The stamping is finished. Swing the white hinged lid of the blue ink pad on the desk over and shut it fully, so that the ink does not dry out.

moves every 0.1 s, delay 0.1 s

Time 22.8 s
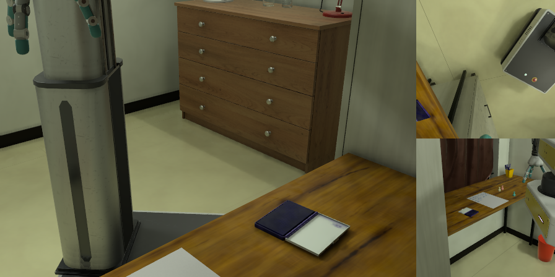C524 R434536437500600500507500600142t500418647i571541647m429541647e439474462

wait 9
R501500499
R508500496500498500500t500504500i497498500m503498500
R517500492500495500500t500507500i494496500m506497500
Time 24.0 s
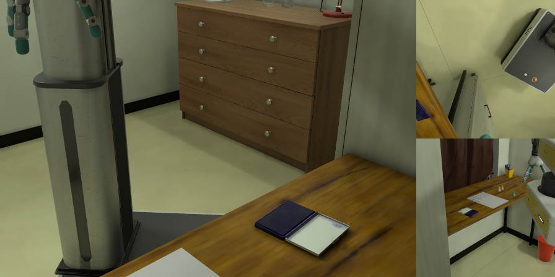C524 R435536437500600500507500600142t500418647i571541647m429541647e440474461

R528500487500492500500t500510500i492495500m508495500
R536500482500490500500t500510500i491495500m509495500
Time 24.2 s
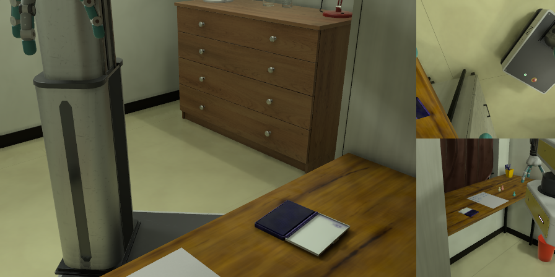C524 R438536435500600500504500600139t500422647i567539647m433539647e442474460

R542500479500488500500t500508500i491495500m509495500
R546500477500487500500t500506500i491495500m509495500
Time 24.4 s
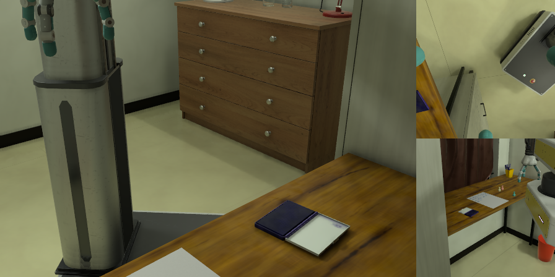C524 R445536432500600500497500600125t500429647i562535647m438536647e448474456

R548500476500487500500t500505500i491495500m509495500
R549500476500487500500t500506500i491495500m509495500
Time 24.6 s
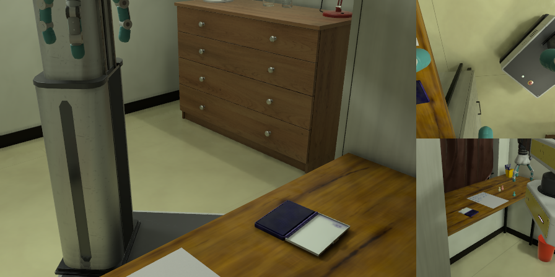C524 R455536427499600500487500599114t500434647i556532647m444532647e456474452

R549500476500487499500t500507500i491495500m509495500
R548500476500487499500t500508500i490495500m509494500
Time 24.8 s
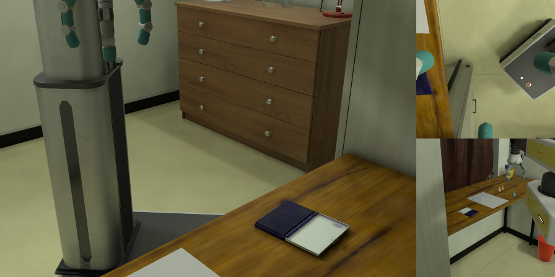C524 R468536420499600501475499597101t500438647i549528647m451529647e470474444

R548500476500488500500t500508500i490495500m510494500
R548500476500488500500t500508500i490494496m510494496
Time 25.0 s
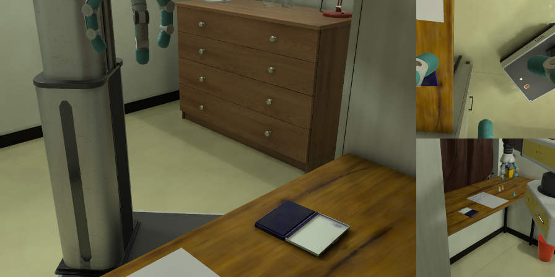C524 R476536416499600501468499595092t500442647i545526647m455526647e474474441

R548500476500489500500t500508500i490494492m510494492
R548500476500489499500t500508500i491494489m509495489
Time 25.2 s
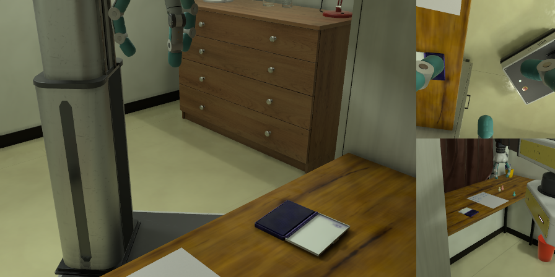C524 R486536411499600501460499591078t500447647i539523646m461522646e483474435

R548500476500489499500t500508497i491495489m509495489
R548500476500490500500t500509493i492495493m509495493
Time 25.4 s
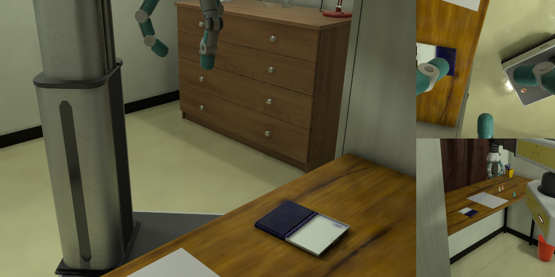C524 R499536405499600501450499587061t500454647i530517637m470517637e496474427

R549500476500490500500t500510490i491495497m509495497
R549500476500490500500t500510489i495497499m505497499
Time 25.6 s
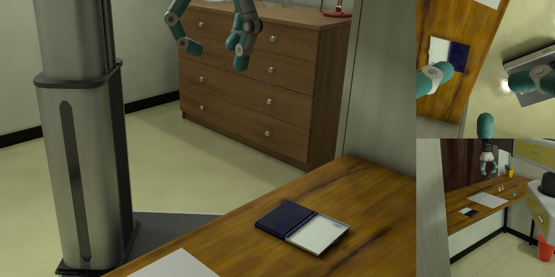C524 R507536401499600501446499584052t500458644i526515633m474515633e501474424

R548500476500490500500t500510493i495497500m505497500
R547500477500490499500t500509496i496498500m504498500
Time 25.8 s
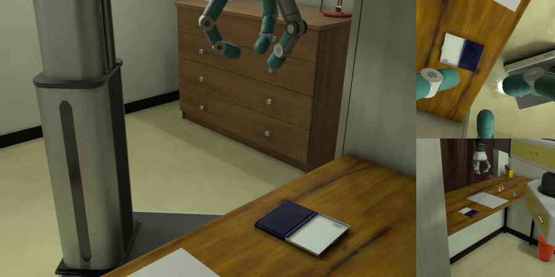C524 R518536396498600501439498579040t500465637i522513633m478513633e511474419

R544500478500491499500t500507499
R539500481500493500500t500506499
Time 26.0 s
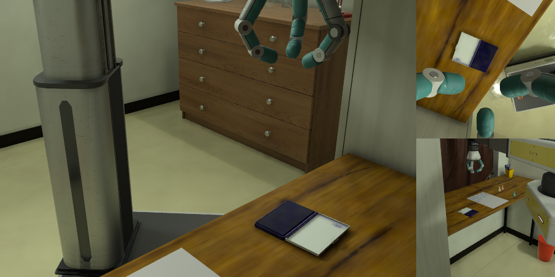C524 R528536390499600501434498575033t500471633i520511633m480511633e520474413

R530500485500495500500t500505500
R522500489500496500500t500502499i499499499m501499499
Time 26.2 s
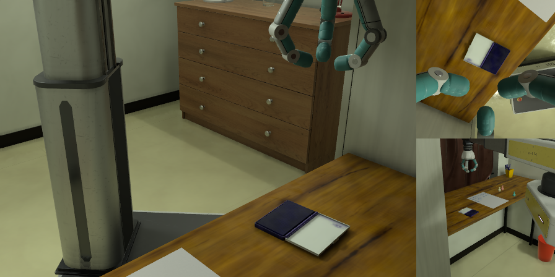C524 R536536386498600501429498571028t500475633i518511633m482511633e528474409

R511500494t500503499i496498498m504498498
Rt500502500i500499500m501500500
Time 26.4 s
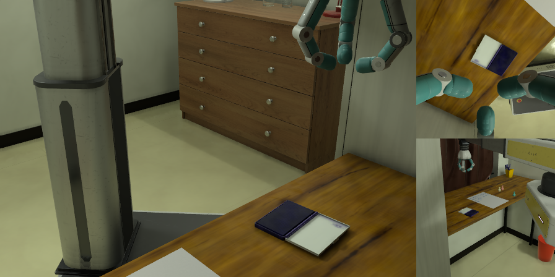C524 R542536383498600501427498568026t500478632i518510632m482510632e533474405

Rt500501499i498499499m502499499
Rt500500501i502501501m498501501
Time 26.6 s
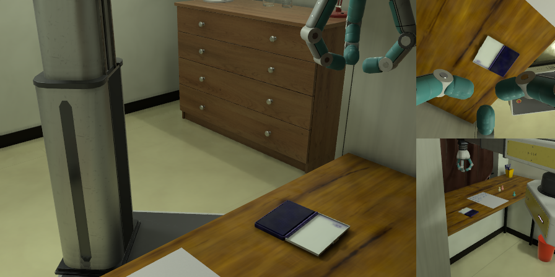C524 R542536383498600501427498568022t500479632i516509631m484509632e533474405

hold
R500502500t500500501
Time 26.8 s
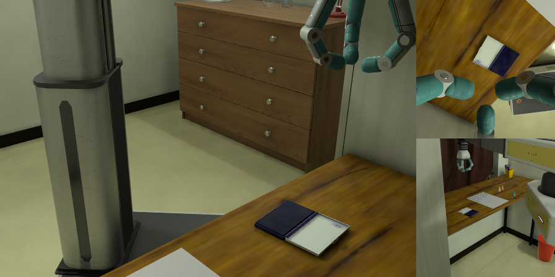C524 R542536383498600501427498568023t500479632i517510632m483510632e533474405

R500506500e499507500
R500512500e499512500
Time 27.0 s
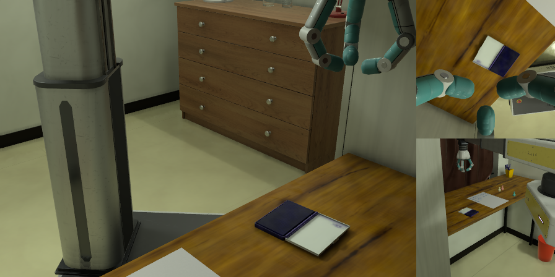C524 R542536383498600501427498568025t500479633i518510632m482510632e533474405

R500517500e499517500
R500521500e500520500
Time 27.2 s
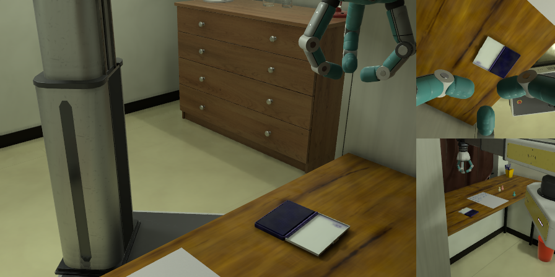C524 R542540383498600501427498568025t500479633i518510632m482510632e533479405

R500524500e500522500
R500528500e500523500
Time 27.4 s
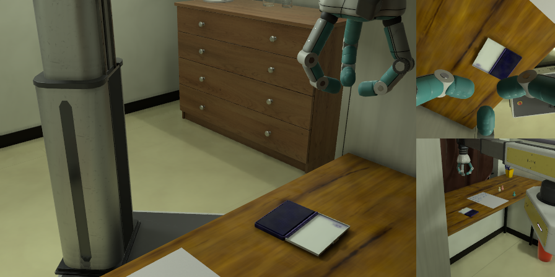C524 R542544383498600501427498568025t500479633i518510632m482510632e533481405

R500529500e499522500
R500529500e499522500
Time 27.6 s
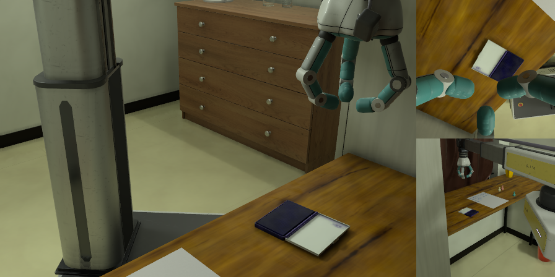C524 R542549383498600501427498568025t500479633i518510632m482510632e533486405

R500530500e500522500
R500529500e500522500
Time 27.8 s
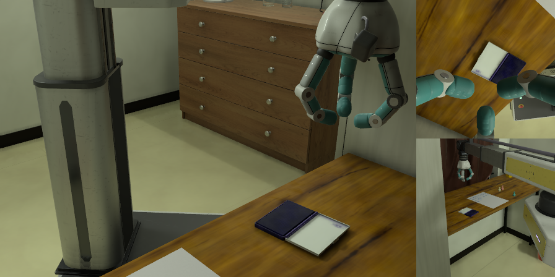C524 R542554383498600501427498568025t500479633i518510632m482510632e533491405

R500529501e500522500
R500529501e500522500
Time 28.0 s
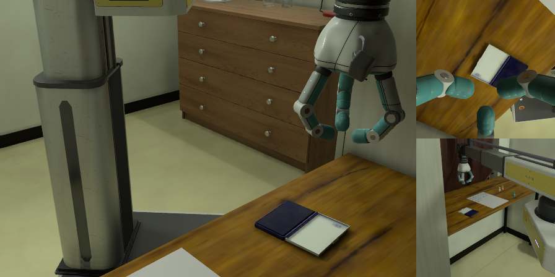C524 R542559383498600501427498568025t500479633i518510632m482510632e533496405

R500529500e500522500
R500528500e500522499
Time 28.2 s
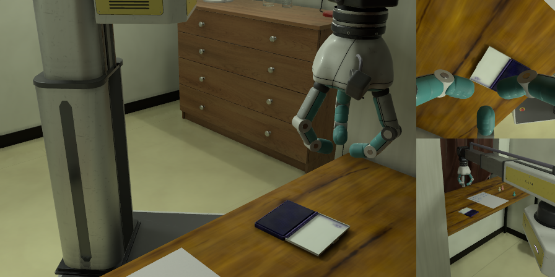C524 R542564383498600501427498568025t500479633i518510632m482510632e533501406

R500528500e500522499
R500530500e500522500
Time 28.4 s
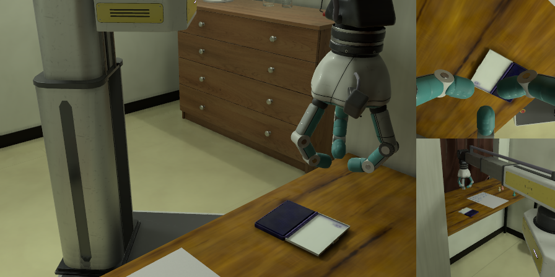C524 R542569383498600501427498568025t500479633i518510632m482510632e533506405

R500529500e500522499
R500528500e500522500
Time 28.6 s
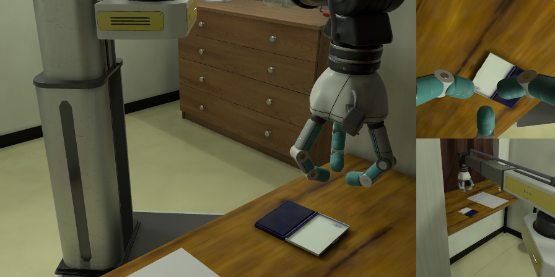C524 R542574383498600501427498568025t500479633i518510632m482510632e533511405

R500529500e500522500
R500529500e500522500
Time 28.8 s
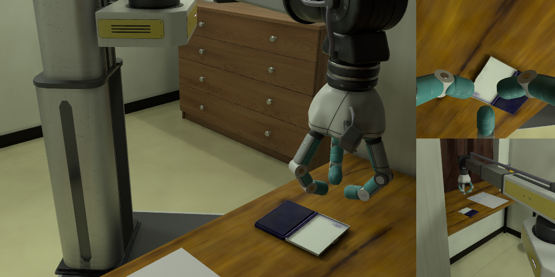C524 R542579383498600501427498568025t500479633i518510632m482510632e533516405

R500528500e500522500
R500528500e500522500
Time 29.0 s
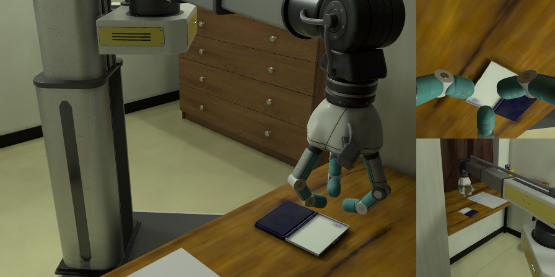C524 R542585383498600501427498568025t500479633i518510632m482510632e533524405

R500528500e500522500
R500528500e500522500
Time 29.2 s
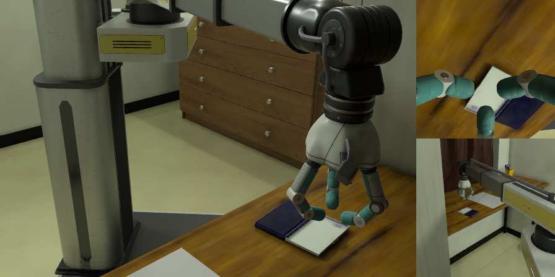C524 R542589383498600501427498568025t500479633i518510632m482510632e533526405

R500526500e500522500
R500521500e500522500
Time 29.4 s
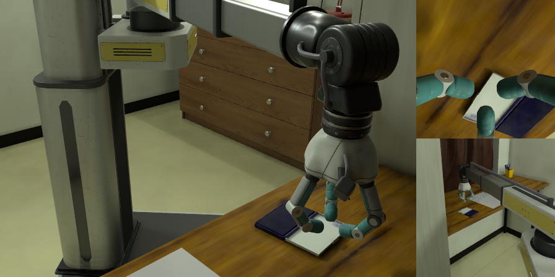C524 R542594383498600501427498568025t500479633i518510632m482510632e533531405

R500515500e500515500
R500508500e500508500
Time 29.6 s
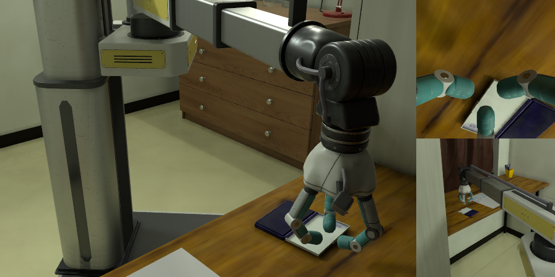C524 R542598383498600501427498568025t500479633i518510632m482510632e533536405

hold
hold
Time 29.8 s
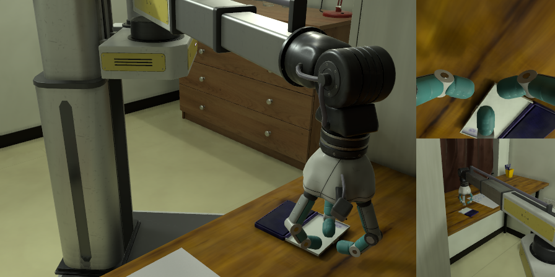C524 R542600383498600501427498568025t500479633i518510632m482510632e533538405

R506499512
R511500523
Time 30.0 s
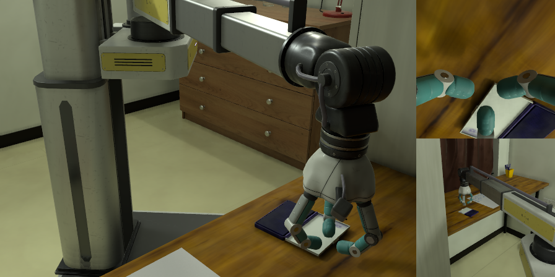C524 R542600383498600501427498568025t500479633i518510632m482510632e533538405

R513500528500500499500
R512500525
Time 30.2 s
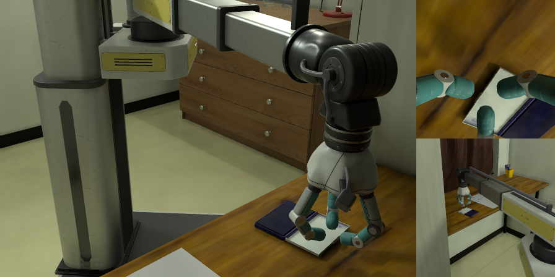C524 R546599391499600501427498568025t500479633i518510632m482510632e536538413

R507500516
R503500506
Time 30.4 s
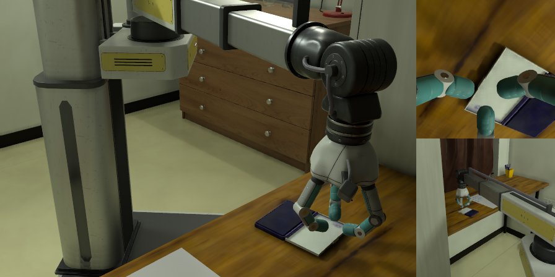C524 R548599394499600501427499568025t500479633i518510632m482510632e537538415

hold
hold
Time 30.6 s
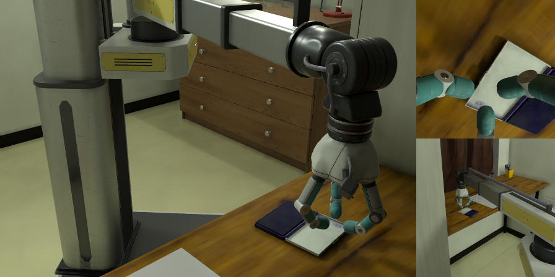C524 R548600395499600501427499568025t500479633i518510632m482510632e537538417

hold
R500505500e501505499
R500512500e501512499
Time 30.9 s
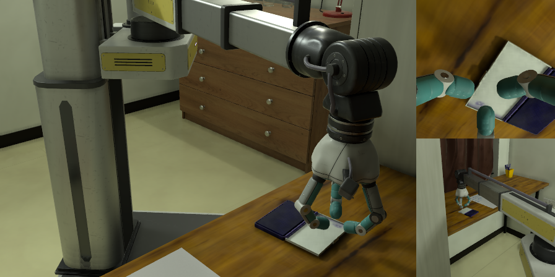C524 R548600395499600501427499568025t500479633i518510632m482510632e537538417

R500517500e501517500
R500515500e501515500
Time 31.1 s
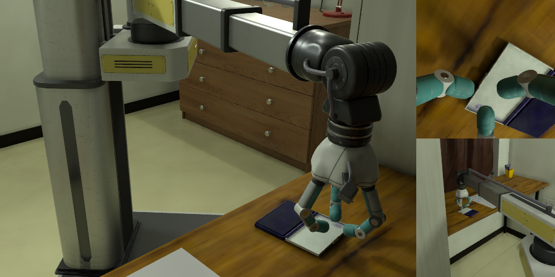C524 R548602395499600501427499568025t500479633i518510632m482510632e537540417

R500508500
hold
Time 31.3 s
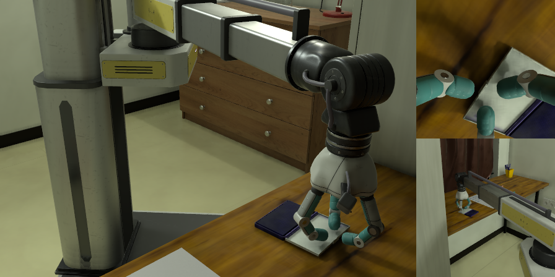C524 R548605395499600501427499568025t500479633i518510632m482510632e537544417

hold
Rt500502500i499500500m501499500
Rt500505500i496498500m504498500
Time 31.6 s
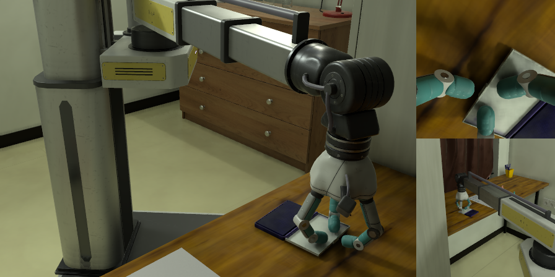C524 R548606395499600501427499568025t500479633i518510632m482510632e537544416

Rt500505500
Rt500505500i496498500m504498500
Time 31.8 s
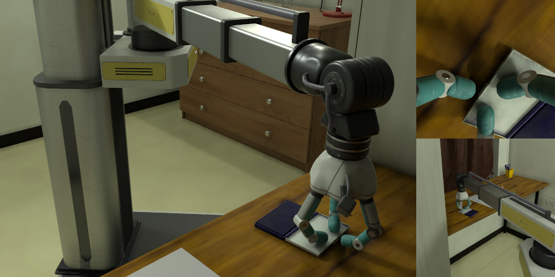C524 R548606395499600501427499568022t500482633i517510632m483510632e537544416

Rt500504500i496498500m504497500
Rt500504500i496498500m504497500
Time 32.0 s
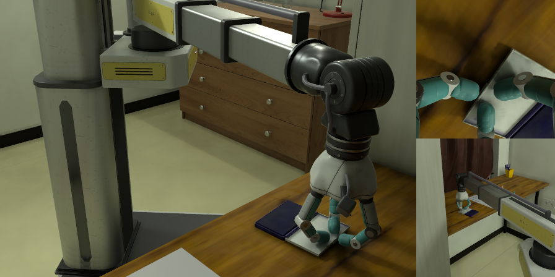C524 R548606395499600501427499568016t500485633i514508632m486508632e537544416

Rt500504500i496497500m504497500
Rt500505500i496497500m504498500
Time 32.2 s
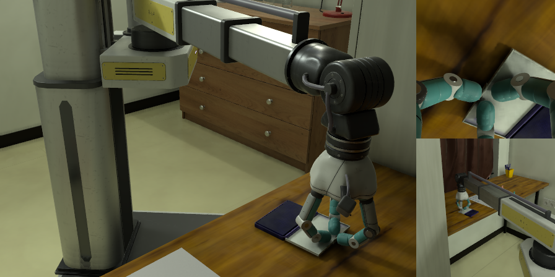C524 R548606395499600501427499568010t500487633i512507633m488507633e537544416

Rt500505500i496497500m504498500
Rt500500499i496497500m500500499
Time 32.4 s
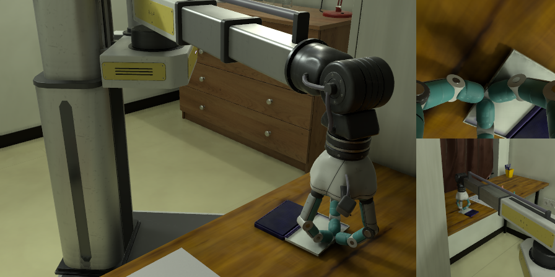C524 R548606395499600501427499568005t500490633i510506633m490506633e537544416

Rt500502499i499499499m501499499
Rt500503498i497498497m503498498
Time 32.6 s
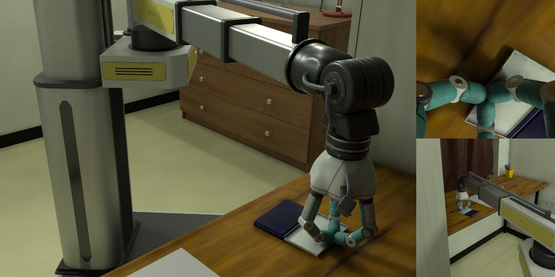C524 R548606395499600501427499568002t500492633i508505633m492505633e537544416

hold
R500500500499500499500
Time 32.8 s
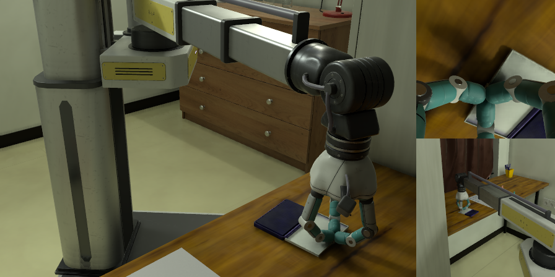C524 R548606395499600501427499568001t500492633i507505633m492505632e537544416

R500500500496499497500
R500499501494499494500
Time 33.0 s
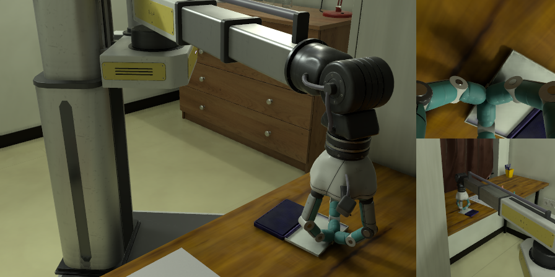C524 R548606395500600500427500568001t500492633i507505632m493505632e536544418

R500498501493500492500i498498499
R499497501491500490500
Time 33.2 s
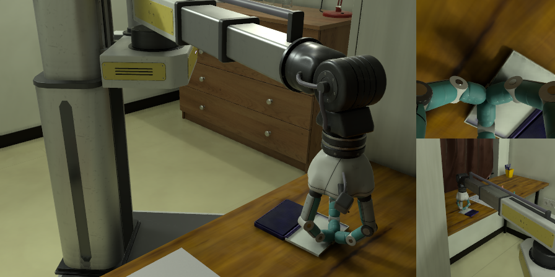C524 R548606395504600496427505568001t500492633i507505632m493505632e535544419

R499495501490500489500
R498493502489500489500
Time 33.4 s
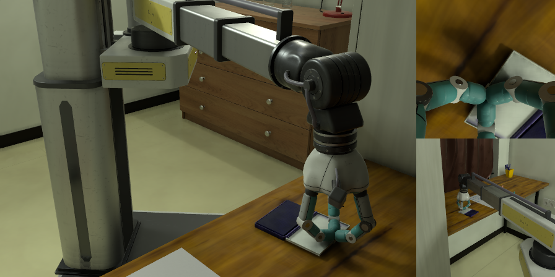C524 R548605395511599490427515567001t500492633i507505632m493505632e531544423

R497491502489500489500
R497489503489500488500
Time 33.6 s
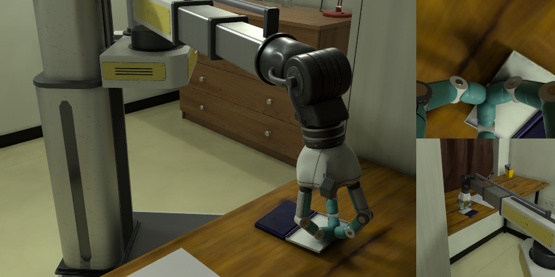C524 R548603395521596480429528565001t500492633i507505633m493505632e524544431

R496488504490500488500
R494488505491500490500
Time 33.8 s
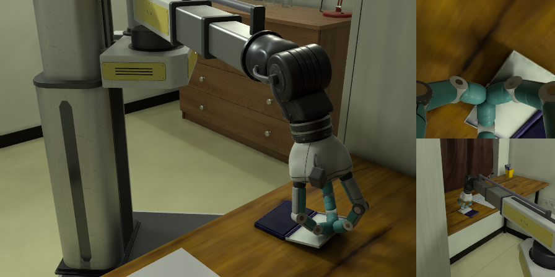C524 R548601395527593475432537563001t500492633i507505633m493505632e521544433

R493487506491500491500
R493489507493500492500
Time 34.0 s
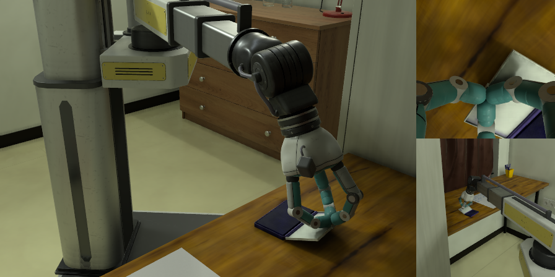C524 R547599396534589469435546560001t500492633i507505633m493505632e516544438

R494491506495500494500i498498498
R496495503
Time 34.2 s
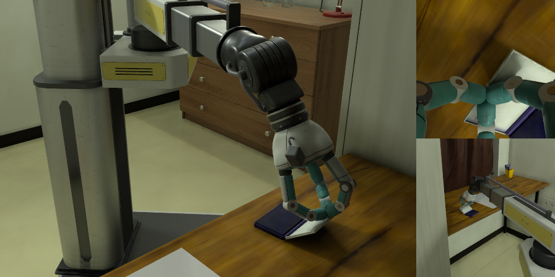C524 R545596398540584463438555557001t500492633i507505633m493505632e511544444

hold
hold
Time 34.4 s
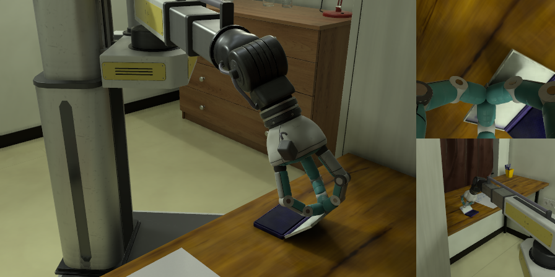C524 R544595398541583462439556556001t500492633i507505633m493505632e510544445

hold
Rt500499499i501500499m499499499
Rt500493500i506503499m494503500
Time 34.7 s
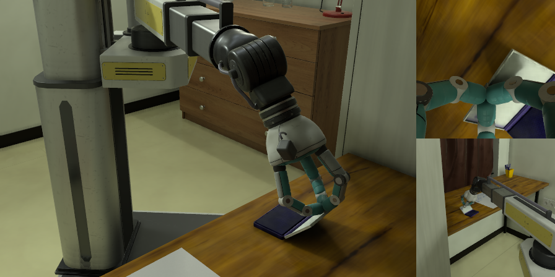C524 R544595398541583462439556556001t500492633i507505633m493505632e510544445

Rt500488501i510505500m490505500
Rt500490501i509505501m491505501
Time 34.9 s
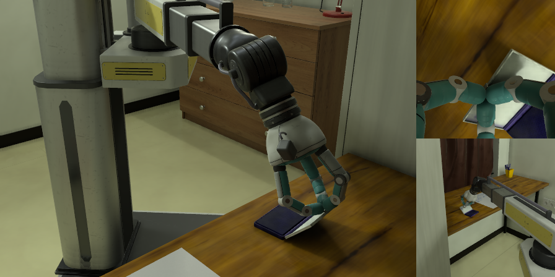C524 R544595398541583462439556556004t500490632i508505632m492505632e510544445

Rt500494500
hold
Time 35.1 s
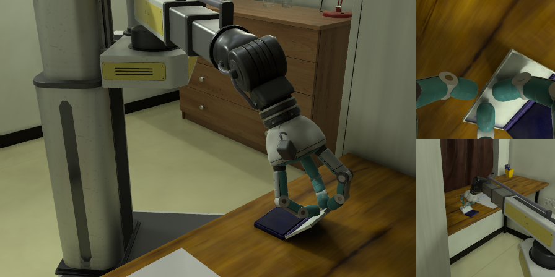C524 R544595398541583462439556556019t500481633i515509632m485509632e510544445

hold
hold
hold
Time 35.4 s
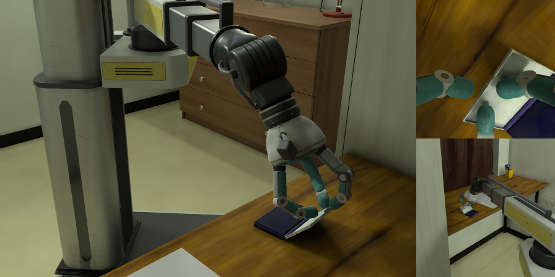C524 R544595398541583462439556556024t500479633i517510633m483510633e510544445

R500498500
R500492500e500492501
R500486500e500487501
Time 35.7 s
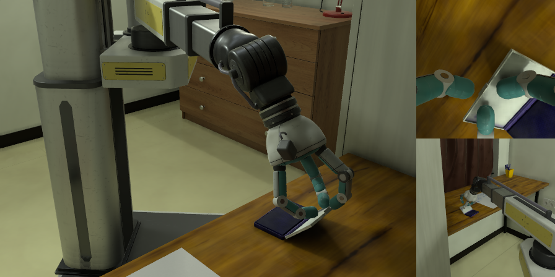C524 R544595398541583462439556556024t500479633i517510633m483510633e510544445

R500485501e500485501
R500489500e500490501
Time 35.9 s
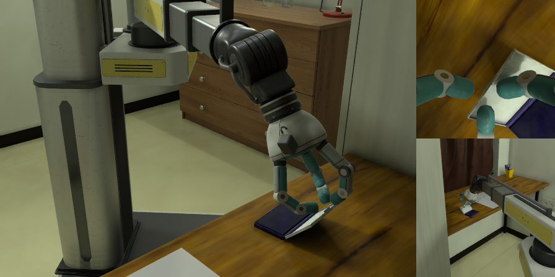C524 R544592398541583462439556556024t500479633i517510633m483510633e510541445

R500496500e500496501
hold
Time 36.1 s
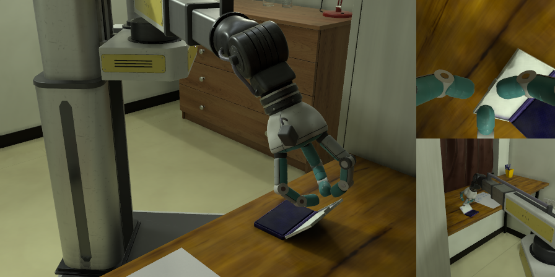C524 R544589398541583462439556556024t500479633i517510633m483510633e510539445

hold
hold
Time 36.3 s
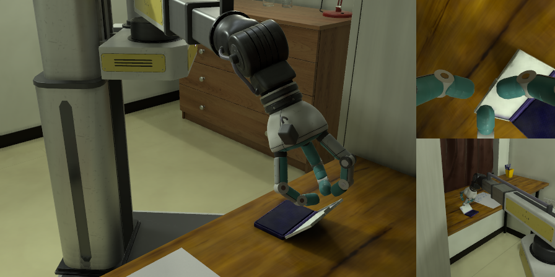C524 R544589398541583462439556556024t500479633i517510633m483510633e510539445

R499503501502500502500t500499500i501501500m499501500
R498507501504500505500t500496500i504502500m496502500
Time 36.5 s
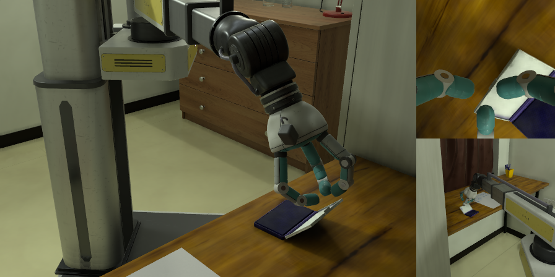C524 R544589398541583462439556556024t500479633i517510633m483510633e510539445

R498510501506500507500t500492500i507504500m493504500
R498511502508500508500t500490501i509505500m491505500
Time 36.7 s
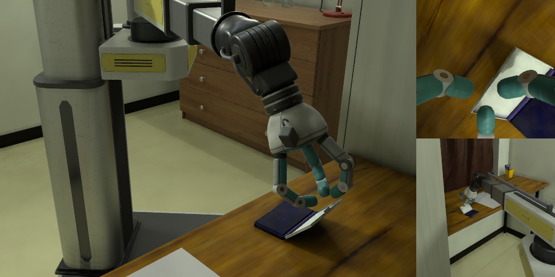C524 R544591398538585464437552558027t500478633i519511633m482511633e511539444

R497512503509500510500t500490502i510505503m490506503
R497512502510500511500t500494502i507504503
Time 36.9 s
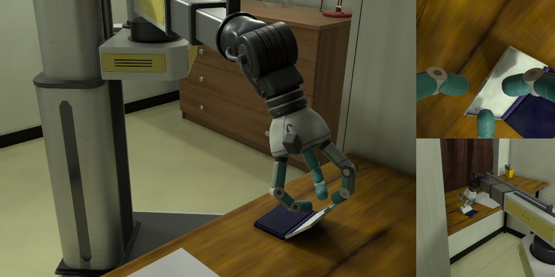C524 R543593399534589469435546561039t500472633i523514633m477514633e514539441

R498511501511500511500m496502503
R499509501510500511500
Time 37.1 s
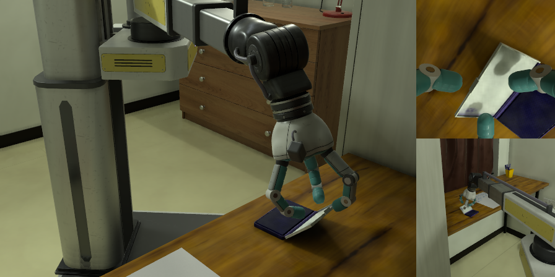C524 R542596400526593476431536563051t500466635i529517635m471517635e517539438

R499507501509500510500
R499505502508500509500
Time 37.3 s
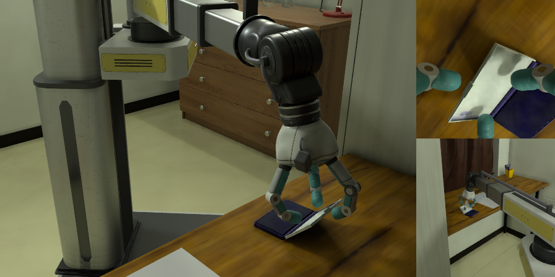C524 R542598400517597485429523566053t500466635i530517636m470518636e522539432

R499504501508500508500
R498503502507500508500
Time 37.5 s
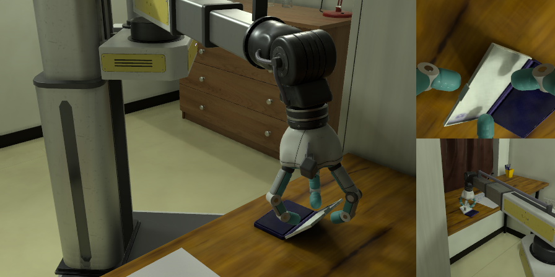C524 R541599401511599490427514567053t500466635i530517636m470517636e525539429

R496502503506500507500
R495501505505500506500
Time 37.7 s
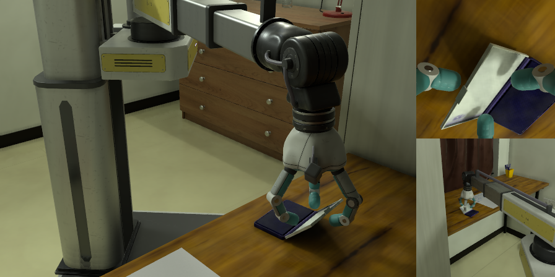C524 R541600401506600494427509568053t500466635i530517636m470517636e527539427

R495500504502500502500
R497499503498500498500
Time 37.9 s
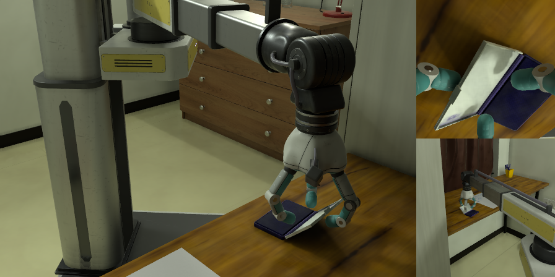C524 R539600402502600498427503568053t500466635i530517636m470517636e528539426

R496498504494500494500
R495497505491500491500
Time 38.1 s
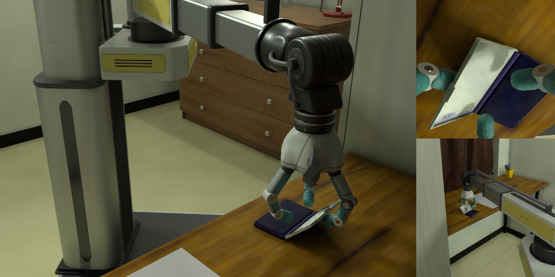C524 R539600403503600497427504568053t500466635i530517636m470517636e527539427

R494496506491500490500
R493496507492500491500
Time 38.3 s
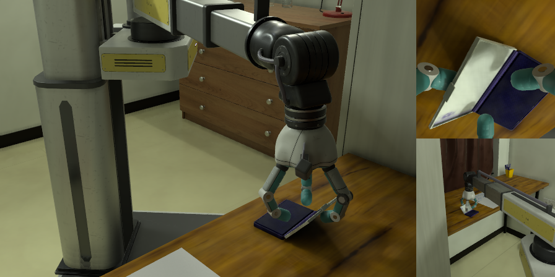C524 R538600404509599491427513567053t500466635i530517636m470517636e522539432

R491496508493500492500
R489495510494500493500
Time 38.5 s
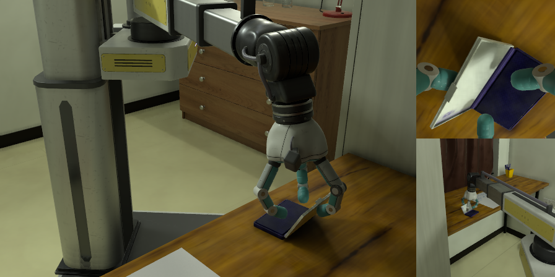C524 R537599405516598485428522566053t500466635i530517636m470517636e518539437

R489496511496500496500
R488498511498500498500
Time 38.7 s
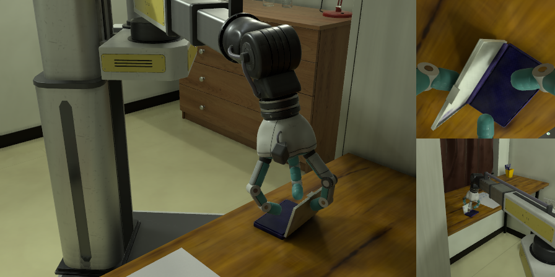C524 R534597407522595480430530565053t500466635i530517636m470517636e511539444

R488499511
R488501511501500501500
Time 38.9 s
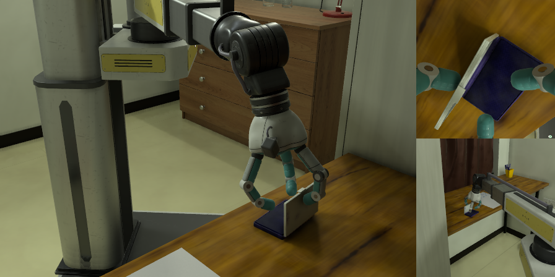C524 R532597409522595479430531565053t500466635i530517636m470517636e510539446

R488502511503500504500
R489504510505500506500
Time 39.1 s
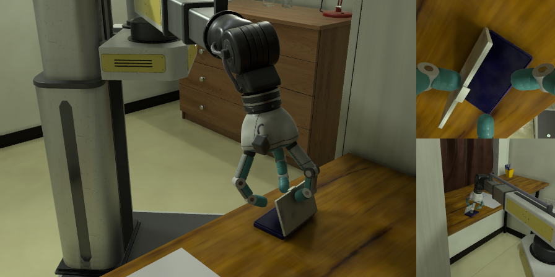C524 R530597412522595479430530565053t500466635i530517636m470517636e508539448

R490505510508500508500
R491506508510500510500
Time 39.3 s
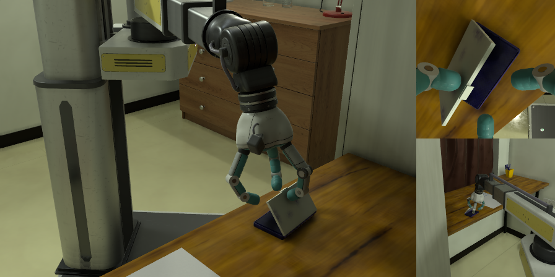C524 R527598414518597482429525566053t500466635i530517636m470517636e507538448

R494505505509500510500
R497503503508500509500
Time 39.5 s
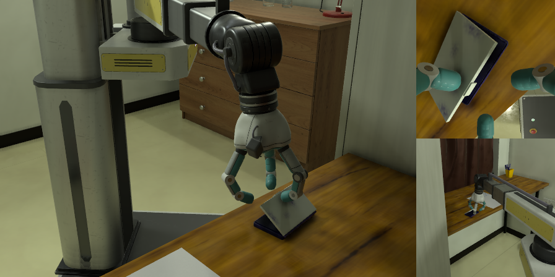C524 R525599416511599490428515567053t500466635i530517636m470517636e509538446

R498501502508500509500
R498500502508500508500
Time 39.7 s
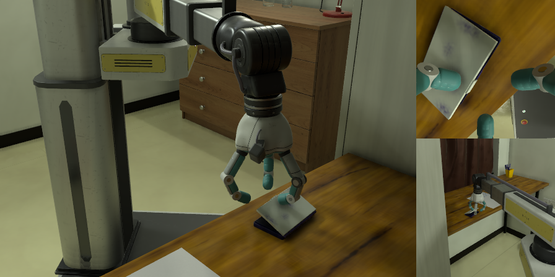C524 R524600417503600497427504568053t500466635i530517636m470517636e514539441

R498500502505500505500
R498500502
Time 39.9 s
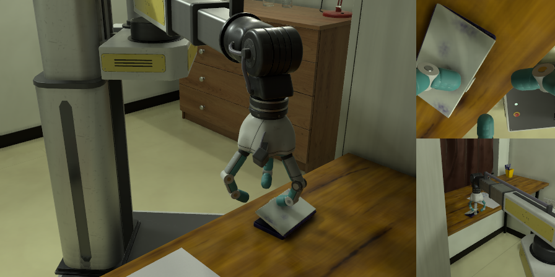C524 R523600417499600501427498568053t500466635i530517636m470517636e515539440

hold
hold
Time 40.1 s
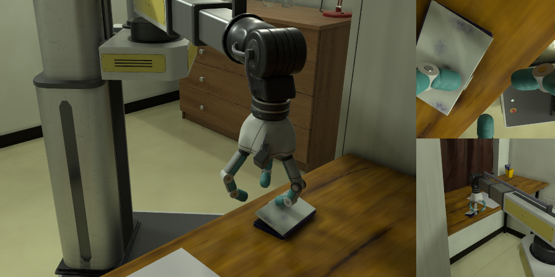C524 R523600418497600503427496568053t500466635i530517636m470517636e515539439

hold
R500502500
R500507500e500507500
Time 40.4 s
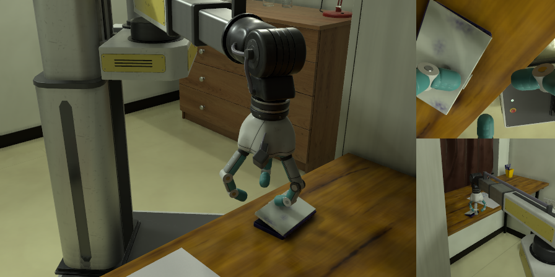C524 R523600418497600503427496568053t500466635i530517636m470517636e515539439

R500511500e500511500
R500510500e500511500
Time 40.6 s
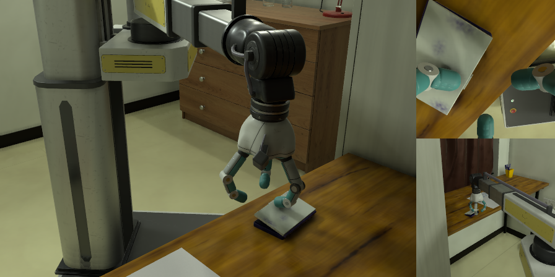C524 R523601418497600503427496568053t500466635i530517636m470517636e515540440

R500505500
hold
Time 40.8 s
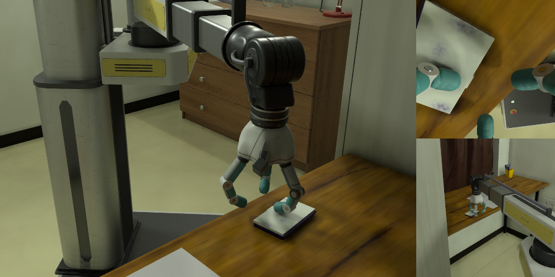C524 R523604418497600503427496568053t500466635i530517636m470517636e515542439

hold
hold
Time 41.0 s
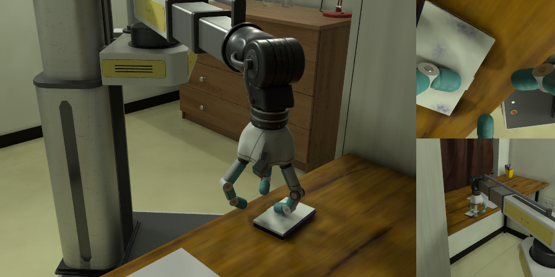C524 R523604418497600502427496568053t500466634i530517636m470517636e515542440

R500500500
R500495500e501495500
R500487500e501487500
R500478500e501480500
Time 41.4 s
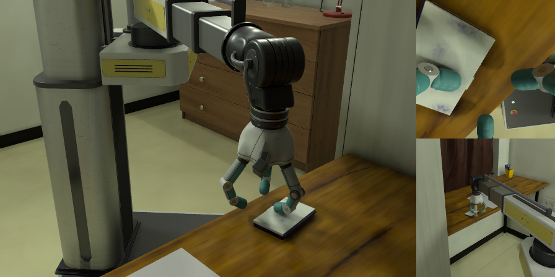C524 R523603418497600503427496568053t500466635i530517636m470517636e515540440

R500472500e501478499
R500470500e501477500
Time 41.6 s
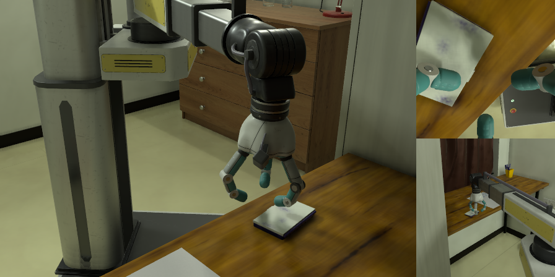C524 R523599418497600503427496568053t500466635i530517636m470517636e515538439

R500471500e501478500
R500472500e500478500
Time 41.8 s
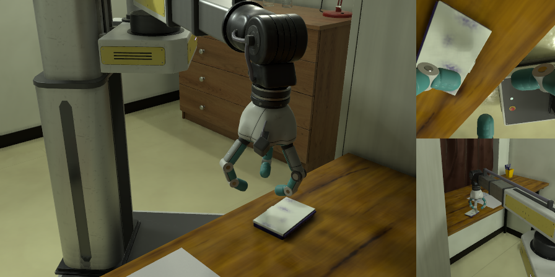C524 R523594418497600503427496568053t500466635i530517636m470517636e515532439

R500471500e500478500
R500474500e500478500
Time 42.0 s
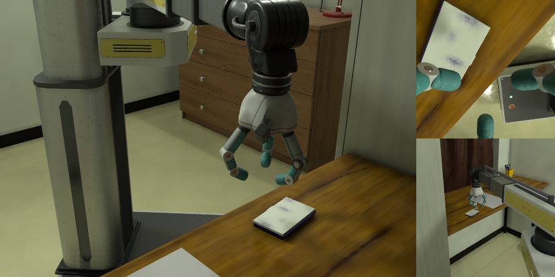C524 R523589418497600503427496568053t500466635i530517636m470517636e515527439

R500481500e500481501
R500490500e500490500
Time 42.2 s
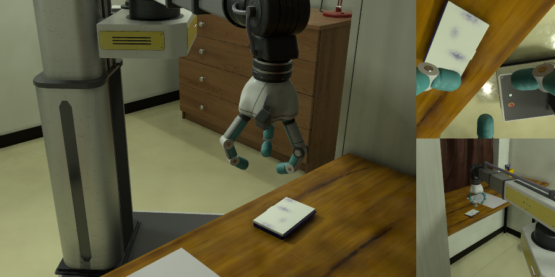C524 R523584418497600503427496568053t500466635i530517636m470517636e515522439

hold
hold
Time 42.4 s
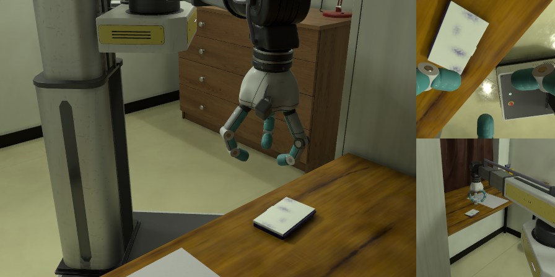C524 R523581418497600503427496568053t500466635i530517636m470517636e515520439

hold
hold
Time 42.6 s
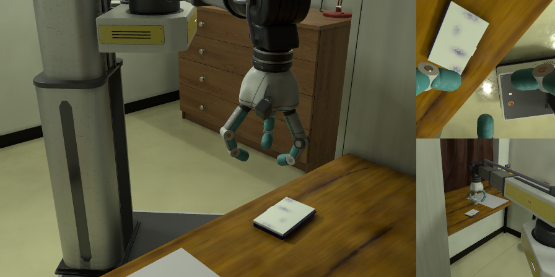C524 R523581418497600503427496568053t500466635i530517636m470517636e515520439

hold
hold
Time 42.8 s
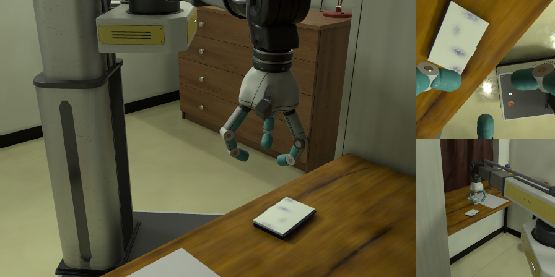C524 R523581418497600503427496568053t500466635i530517636m470517636e515520439

hold
hold
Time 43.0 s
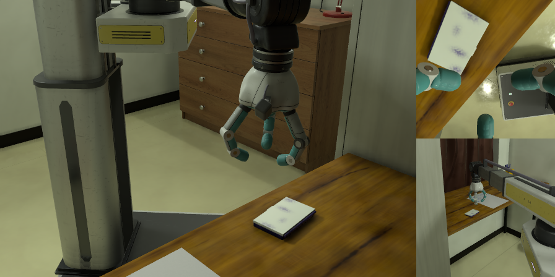C524 R523581418497600503427496568053t500466635i530517636m470517636e515520439

hold
hold
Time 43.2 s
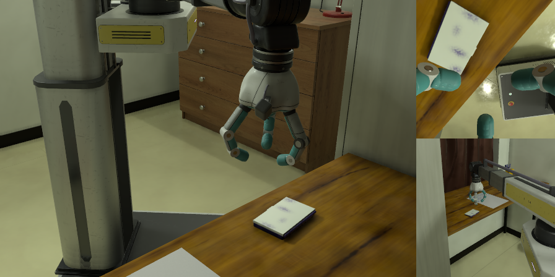C524 R523581418497600503427496568053t500466635i530517636m470517636e515520439

done
